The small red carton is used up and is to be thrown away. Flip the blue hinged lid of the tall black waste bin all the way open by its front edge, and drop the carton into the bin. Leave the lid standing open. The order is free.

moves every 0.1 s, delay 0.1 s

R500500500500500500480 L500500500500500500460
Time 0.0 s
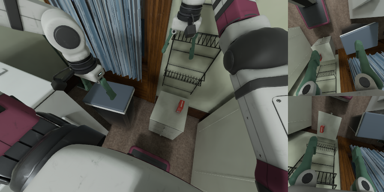C556 R534565347500600500408500538100e551528293 L457581309500600500408500538100e409499285

R502503503501501503500 L501503502500498498460
R506508508503503507500 L503507505499494495460
R512514514505505512500 L506512509497488492500
R518520519506507516500 L508517513497484489460
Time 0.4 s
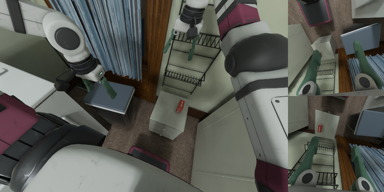C556 R536567350493600503409492541090e553531293 L458583310506600499405506532090e408502286

R522524522508509520500 L508521514497481486460
R523527523510511522500 L508523515496479485460
R524527522511512523500 L506523516496478484460
R525527520512513523500 L505522515497478484460
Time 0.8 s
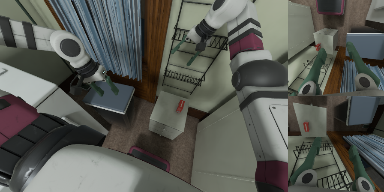C556 R545578359465592518423460550080e567544293 L461593317527596497404527502054e400513290

R524527517512514523500 L504521515497477484460
R524527515511514522500 L503521515497477485460
R524526513511515521500 L502520513497478485500
R525525510511516521500 L500519513498477485500
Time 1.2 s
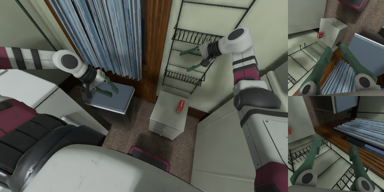C556 R556590367443571542454430554080e579562287 L462602323549587506418548468018e391530289

R523524508511516520500 L498517512498477485500
R522523507511517520500 L495515511498477485500
R522522504510518520500 L494514510498477485500
R522522503510519519500 L493513509498477485500
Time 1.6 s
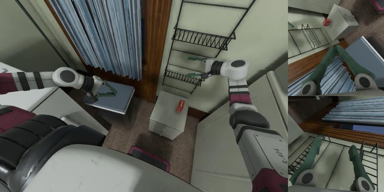C556 R567600370439543566492413549080e583580278 L461610328563574523448563442000e385545281

R522521501509520518500 L491511508498476485500
R521520500508521518500 L489510507498476486500
R521520499507521518500 L487509506498477486500
R521519499505522517500 L486509506498477485500
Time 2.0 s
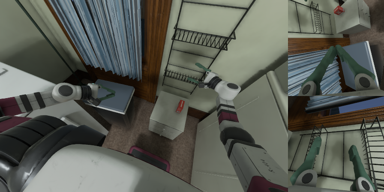C556 R577609370454518587530411534080e581595269 L457614332566560545487568428000e381559269

R520519498503523517500 L485508505498476485500
R518518497502523516500 L484507505499476486500
R517518497500524515500 L483507504499477486500
R516518498496525513500 L481507504498477486500
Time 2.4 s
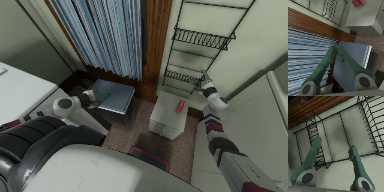C556 R586618369483507598560421516080e573605262 L450618334558547567529565430000e383572254

R514517499493525512500 L480507503498476486500
R513515500492524511500 L480507502499476485500
R512513500491524511500 L480507501500476485500
R510512499490524511500 L479508500499477486500
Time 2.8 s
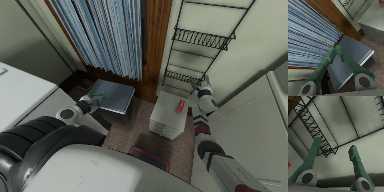C556 R593626368518518597576435498080e563609259 L441621336540537584566552446000e390583241

R508510499489523512500 L479508500499477486500
R506509498488522513500 L479509499500476485500
R504508496487520516500 L479509498500476485500
R502506494487518518500 L479509497501477486500
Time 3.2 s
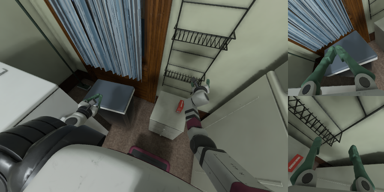C556 R597631367543540581584449481080e556607264 L432625335515531594590534474000e401594230

R496505492486515520500 L480510496501477486500
R490504489486512521500 L481511495501476485500
R483504486486510522500 L483510494501478486500
R478503482486509523500 L485509494501481488500
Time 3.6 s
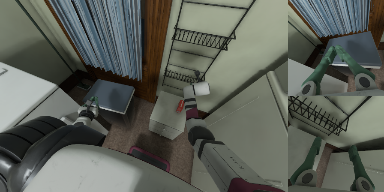C556 R594634362541567561591471471080e553601271 L423629333488530595599513508000e412602225

R476501481487507522500 L489508495501485491500
R476500482488505520500 L492506496500489494500
R480500485491504516500 L496503498500494497500
R486499489493503511500
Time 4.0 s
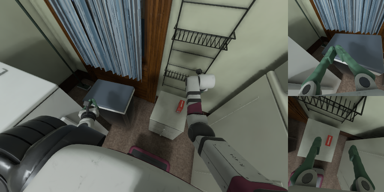C556 R583635355522587544594494465080e553598274 L419632331473531591596501528000e420606224

R492499493496501506500 L500500500
L500500500500500500500
hold
hold
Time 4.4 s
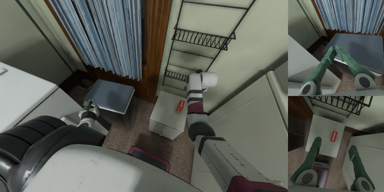C556 R580634352515590540593500464080e553598274 L419632331472531591596500529000e421607224

hold
R500501500 L500501500
R500505500e500505501 L500505500e500505500
R500511500e500511501 L500511500e500512500
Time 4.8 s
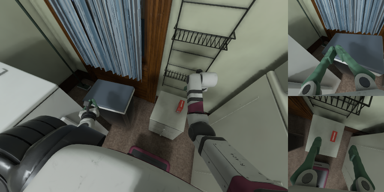C556 R580635352516590540593500464080e553597274 L419633331472531591596500529000e421606224

R500516500e500516501 L500516500e500517500
R500519500e500519500 L500520500e500519500
R500524500e500520500 L500524500e500521500
R500525500e500521500 L500525500e500521501
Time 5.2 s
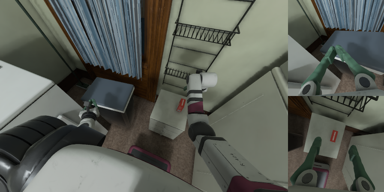C556 R580635352516590540593500464080e553597274 L419633331472531591596500529000e421606224

R500522500e500520500 L500522500e500520500
R500520500e500519500 L500520499e500519500
R500518500e501519501 L500518499e500519499
R500519499e501520501 L499519500e500520500
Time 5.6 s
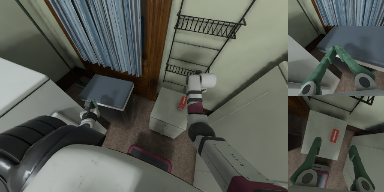C556 R580636352516590540593500464080e553597274 L419634331473531591596500529000e421606224

R500520500e501520500 L499521500e500521500
R500519500e501520501 L500520500e500521500
R500519500e501520501 L500520500e501521500
R500521500e501520500 L500520500e501521500
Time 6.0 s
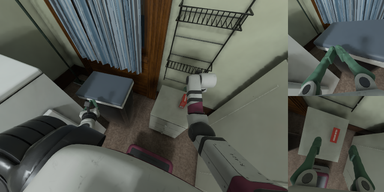C556 R580636352516590540593500464080e553597274 L419634331473531591596500529000e421606224

R500522500e500520500 L500521500e501521500
R500521500e500520500 L500521500e500520500
R500518500e501519501 L500519500e500520499
R500519499e501520501 L500519500e500520499
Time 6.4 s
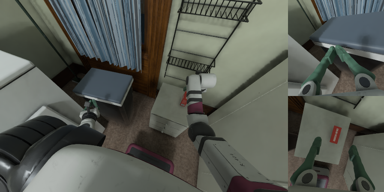C556 R580636352516590540593500464080e553597274 L419634331472531591596500529000e421606224

R500520499e501520500 L500520499e500520500
R500520500e501519500 L500520499e500520500
R500519500e501519501 L500519500e500520500
R500519500e501519501 L500519500e500520500
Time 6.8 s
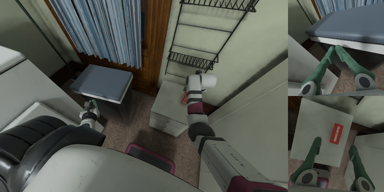C556 R580636352516590540593500464080e553597274 L419634331472531591596500529000e421606224

R500517500e501519501 L500517500e500520500
R500514500e501518502 L500514500e500520499
R500509500e501513502 L500509500e501514499
hold
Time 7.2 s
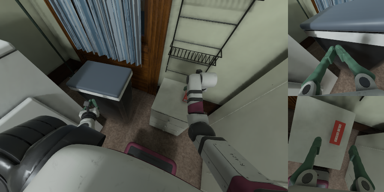C556 R580635352516590540593500464080e553597274 L419633331473531591596500529000e421606224

hold
hold
hold
R501509503499500501500 L503501509
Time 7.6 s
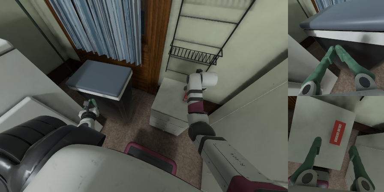C556 R580634352516590540593500464080e553598274 L419632331472531591596500529000e421607224

R503517507 L505500518
R504521510 L505500519
R504523510 L504499515
R504522509 L503497510
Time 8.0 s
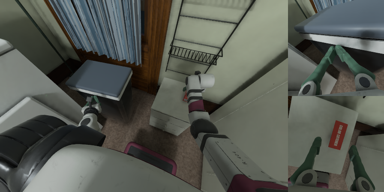C556 R581642355515591539593500464080e555595276 L421632338473531591596500529000e422610229

R503520509 L502495507
R502517508 L501493504500499499500
R502514507 L501491502
R502510505 L501486501501500500500
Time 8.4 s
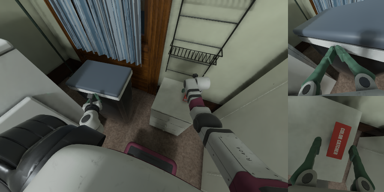C556 R583650359515591539593500464080e557590280 L421630340472531591596500530000e424612232

R502506502 L500482500
R501504501 L500479500502499501500
R501503501 L500476501
L501471503502498500500
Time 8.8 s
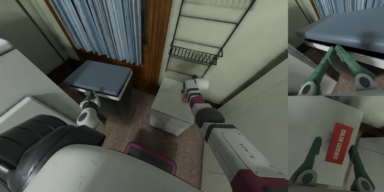C556 R583653360515591539593500464080e557585283 L421623340471530591595500530000e423612232

L502466505502498500500
L503463508502498501500
L503461511503498501500
L504461514503497501500
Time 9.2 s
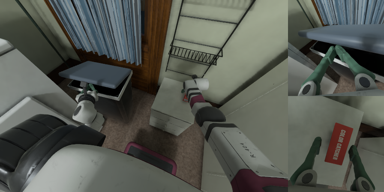C556 R584653360515591539593500464080e557584284 L422608343469528591595500533000e422613238

L505462517503497501500
L506464520503498501500
L506465523502498501500
L507468526502497501500
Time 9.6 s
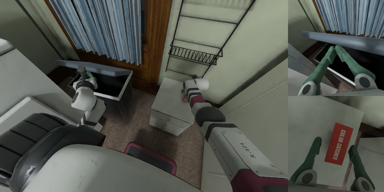C556 R584653360515591539593500464080e557584284 L424592351465524591593499536000e420615256

L508470528503497501500
L508474530503498501500
L509477531502498501500
L508482529502498501500
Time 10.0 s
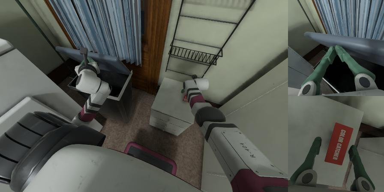C556 R583653360515591539593500464080e557584284 L427580363462521590592499539000e423613279

L507486527502499501500
L507490523502499501500
L506493519
L505495517501499501500
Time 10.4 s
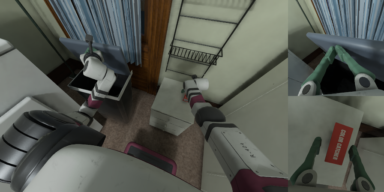C556 R584653360515591539593500464080e557584284 L430574374459518589591500542000e429610292

L504496514
L502498508
L501499503
hold
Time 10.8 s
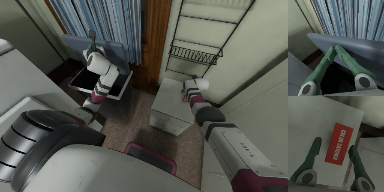C556 R583653360515591539593500464080e557584284 L432573379458518589591500542000e432608297

hold
R500500500500501500460 L498500493501500500540
R500500500500501500460 L496500486501500500540
R500500500500500500460 L494499479500500500540
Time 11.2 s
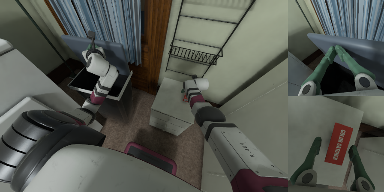C556 R583653360515591539593500463080e557584284 L431573377458517589591500542000e432609296

L494501475499500499540
R500500500500500500462 L500510474498503494540
L507520476497506490540
L514525484497508486540
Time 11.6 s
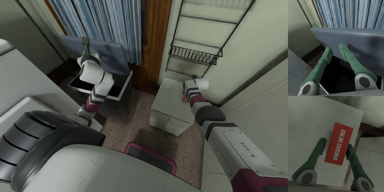C556 R583653360515591539593500463053e557584284 L430576366463521590592495539024e428611289

L520527492496509484540
L523528497495509484540
L525527499496509484533
R500497500500500500496 L525524499496510484500
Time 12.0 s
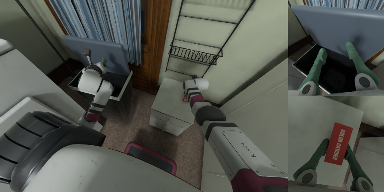C556 R583653360515591539593500463039e557584284 L439588363481533593593475528060e430615279

R500493500 L526522499496510483500
R498486500500500501500 L527520498496509483500
R495481500500500503500 L527518497496509484500
R484478500501499511500 L527514497496510484500
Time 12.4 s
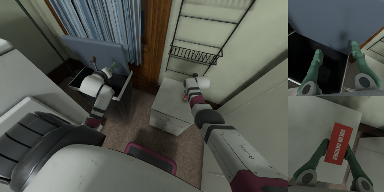C556 R583649360514591539593501463039e557586282 L451597362503540592587454517080e432618273

R471477501501498520500 L527511497496509483500
R463480501501498525500 L528508496496509483500
R461483500501497527500 L528506496497509483500
R460486499501496528500 L527504495497509483500
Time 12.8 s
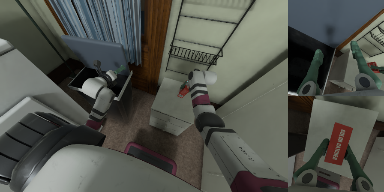C556 R570640361486590540589529466039e558589280 L463602361526541588574434509080e433619270

R461486497501496528500 L527503494496509483500
R461484495501496528500 L526503492495508483500
R461483494501496528500 L525503490495508483500
R462482493501496528500 L523503488494508484500
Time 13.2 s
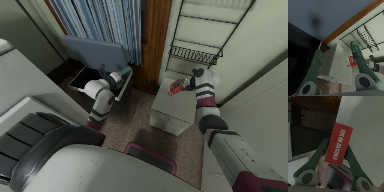C556 R553633359449576540572563471039e562591278 L475603358546537581555417506080e434619267

R463481491501496528500 L521505486493508484500
R463479490501496528500 L520506485493508484500
R464478488501496528500 L519506483493507484500
R465477487501496528500 L517506482492506484500
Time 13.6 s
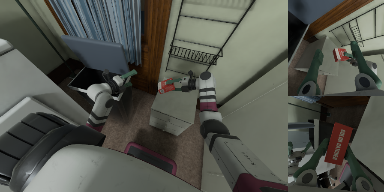C556 R537625355421549537543587476039e564595275 L484606352563531571534407510080e433620263

R467476487500496527500 L517504482492506484500
R470477487500496525500 L516503484493506486500
R474479488500497523500 L515502487494505489500
R480484490500498518500 L515502492495504492500
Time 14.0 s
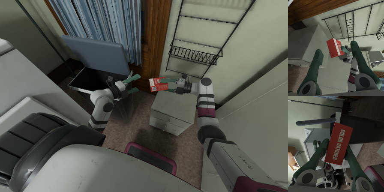C556 R523615349407515532508597478039e562599271 L492607345575522563514403519080e435620256

R487488493500498513500 L514501495496503494500
R493493497 L508500498498502496500
R498498499
R500500500500500500500 L500500500
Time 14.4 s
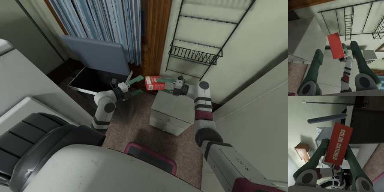C556 R518610347405501530494597478039e560602269 L496608343579519559506403523080e438621255

hold
R500500500 L502501501
L510503506
L519505512
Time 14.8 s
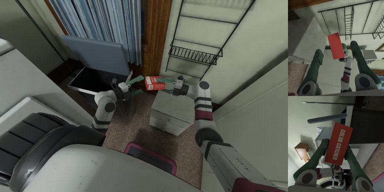C556 R518610347405501530494597478039e560602269 L497608344579519559506403523080e439621255

L523506515
L522505515
L519504514
L515504511
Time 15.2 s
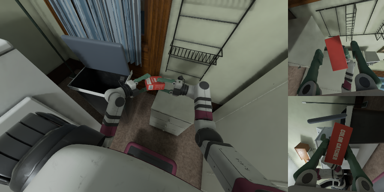C556 R518611347405501530494597478039e560602269 L507610350579519559506403522080e451622260

L508502506
L503500502
hold
hold
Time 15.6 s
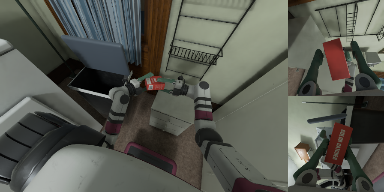C556 R518611347405501530494597478039e560602269 L510611353579519559506403523080e456622263

L500500500500500500460
L500500500500500500460
L499500499500500500460
hold
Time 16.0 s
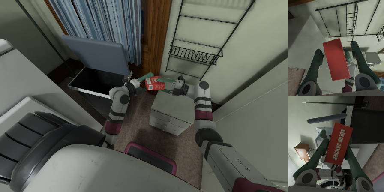C556 R518611347405501530494597478039e560602269 L510611353579519559506403523079e456622263

L500500500500500500460
L500500500500500500466
hold
hold
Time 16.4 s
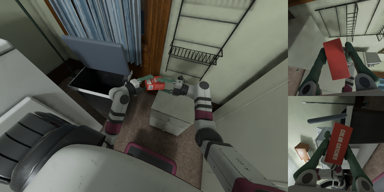C556 R518611347405501530494597478039e560602269 L510611352579519559506403523048e455622263

hold
hold
hold
L500499500500500500496
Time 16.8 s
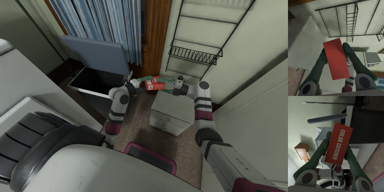C556 R518611347405501530494597478039e560602269 L510611352579519559507403523039e455622263

hold
hold
R500500500500500500531
hold
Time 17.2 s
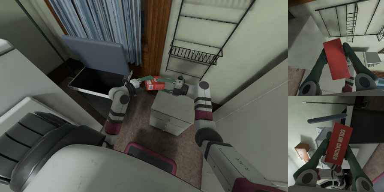C556 R518610347405501530493597478039e560602269 L510611352579519559507403523039e455622263

hold
hold
hold
hold
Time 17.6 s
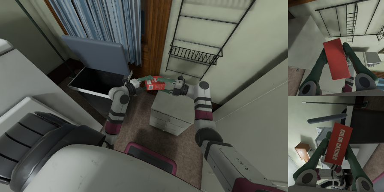C556 R518610347405501530493597478047e560602269 L510611352579519559507403523039e455622263

hold
hold
hold
hold
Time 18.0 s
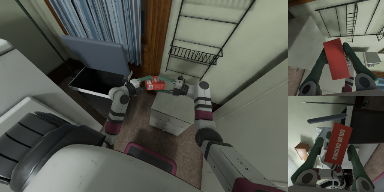C556 R518610347405501530493597478070e560602269 L510611352579519559507403523039e455622263

R505500498 L494500499
R514500495 L484499498500500501500
R524500492 L475497498499501506500
R531499489 L468495500497502514500
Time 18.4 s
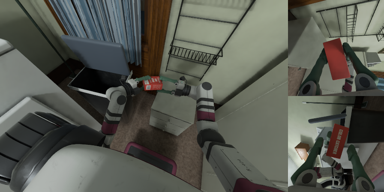C556 R522611346405501530494597477070e562602268 L505611352578521559508403523039e451622263

R530499490 L468494502496503521500
R524500492 L471494505495502525500
R515500495 L472493507494500527500
R506500498 L470491507495498528500
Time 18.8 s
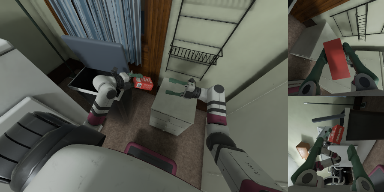C556 R534610342405501530494597478070e570603265 L492609353569549554540413528039e434618275

L465489508496496529500
R500500500 L460487508498495528500
L453486510501493527500
L446487511506490526500
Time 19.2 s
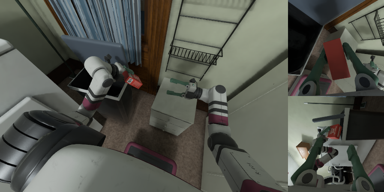C556 R535611342405501530493597477070e572602265 L475603356539574554570437535039e429609292

L441490511509488525500
L440494510511488524500
L442505511509490525500
L445520513505493526500
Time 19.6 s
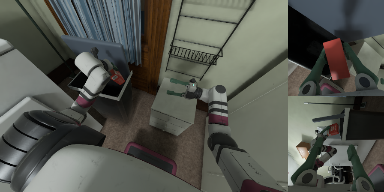C556 R535610342405501530493597478070e572602265 L450600361502574568582460541039e423605294

L449530514502496525500
L455533515499500523500
L463529513498502519500
L472522509498502514500
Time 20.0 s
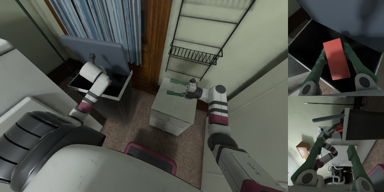C556 R535610342405501530494597478070e572602265 L429612367474569568589490544039e420608286

L483513505498502508500
L493506502
L498502500500500501500
L500500500
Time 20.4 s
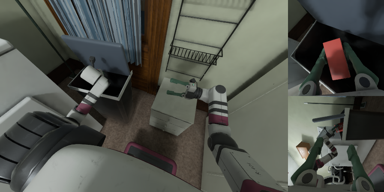C556 R535610342405501530493597478070e572602265 L423617369469567567591500542039e418608283

hold
L501500500500500500540
L501500500500500500540
L500500500500500500540
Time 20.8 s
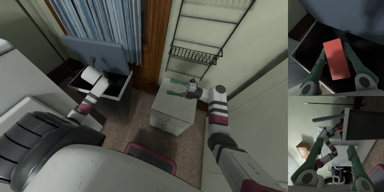C556 R535610342405501530493597478070e572602265 L423617369469567567591500542039e418609283

L500500500500500500540
L500500500500500500539
hold
hold
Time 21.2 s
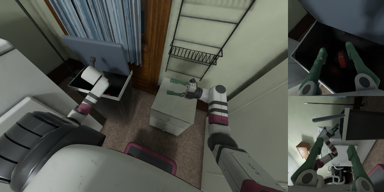C556 R535610342405501530493597478070e572602265 L423617370468567567591500542060e418609283

hold
hold
hold
L503496498502500500500
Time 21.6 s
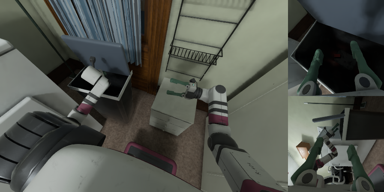C556 R535610342405501530493597478070e572602265 L423617370469567567591500542079e418609283

L508489494505501501500
L511479490510502501500
L511469488513503501500
L509463487515504501500
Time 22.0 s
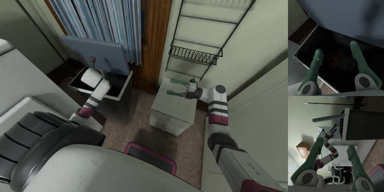C556 R535611342405501530493597477070e572602265 L427610366469559575592497540079e420611281

L508462486515505502500
L506467487512504502500
L505474490510503501500
L503484494507502500500
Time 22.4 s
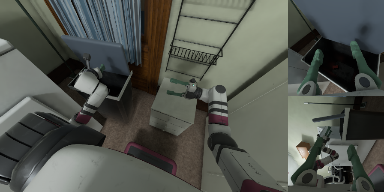C556 R535610342405500530493597478070e572602265 L430595361473542587594492533079e419612276

L501493497
hold
hold
hold
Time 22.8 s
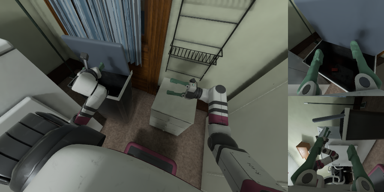C556 R535610342405501530493597478070e572602265 L430592359475538589594490531079e419612274

hold
hold
hold
hold
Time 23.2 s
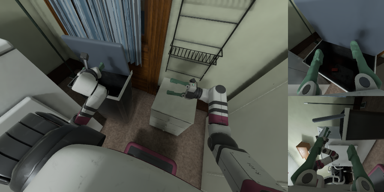C556 R535610342405501530493597478070e572602265 L430592360475538589594490531079e419612274

hold
hold
hold
hold
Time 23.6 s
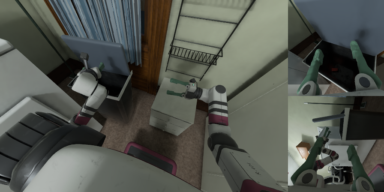C556 R535610342405501530493597478070e572602265 L430592360475538589594490531079e419612274

hold
hold
hold
hold
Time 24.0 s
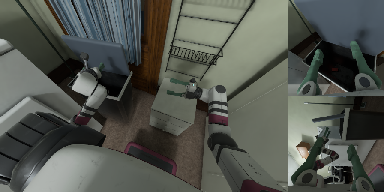C556 R535610342405501530493597478070e572602265 L430592360475538589594490531079e419612274

done
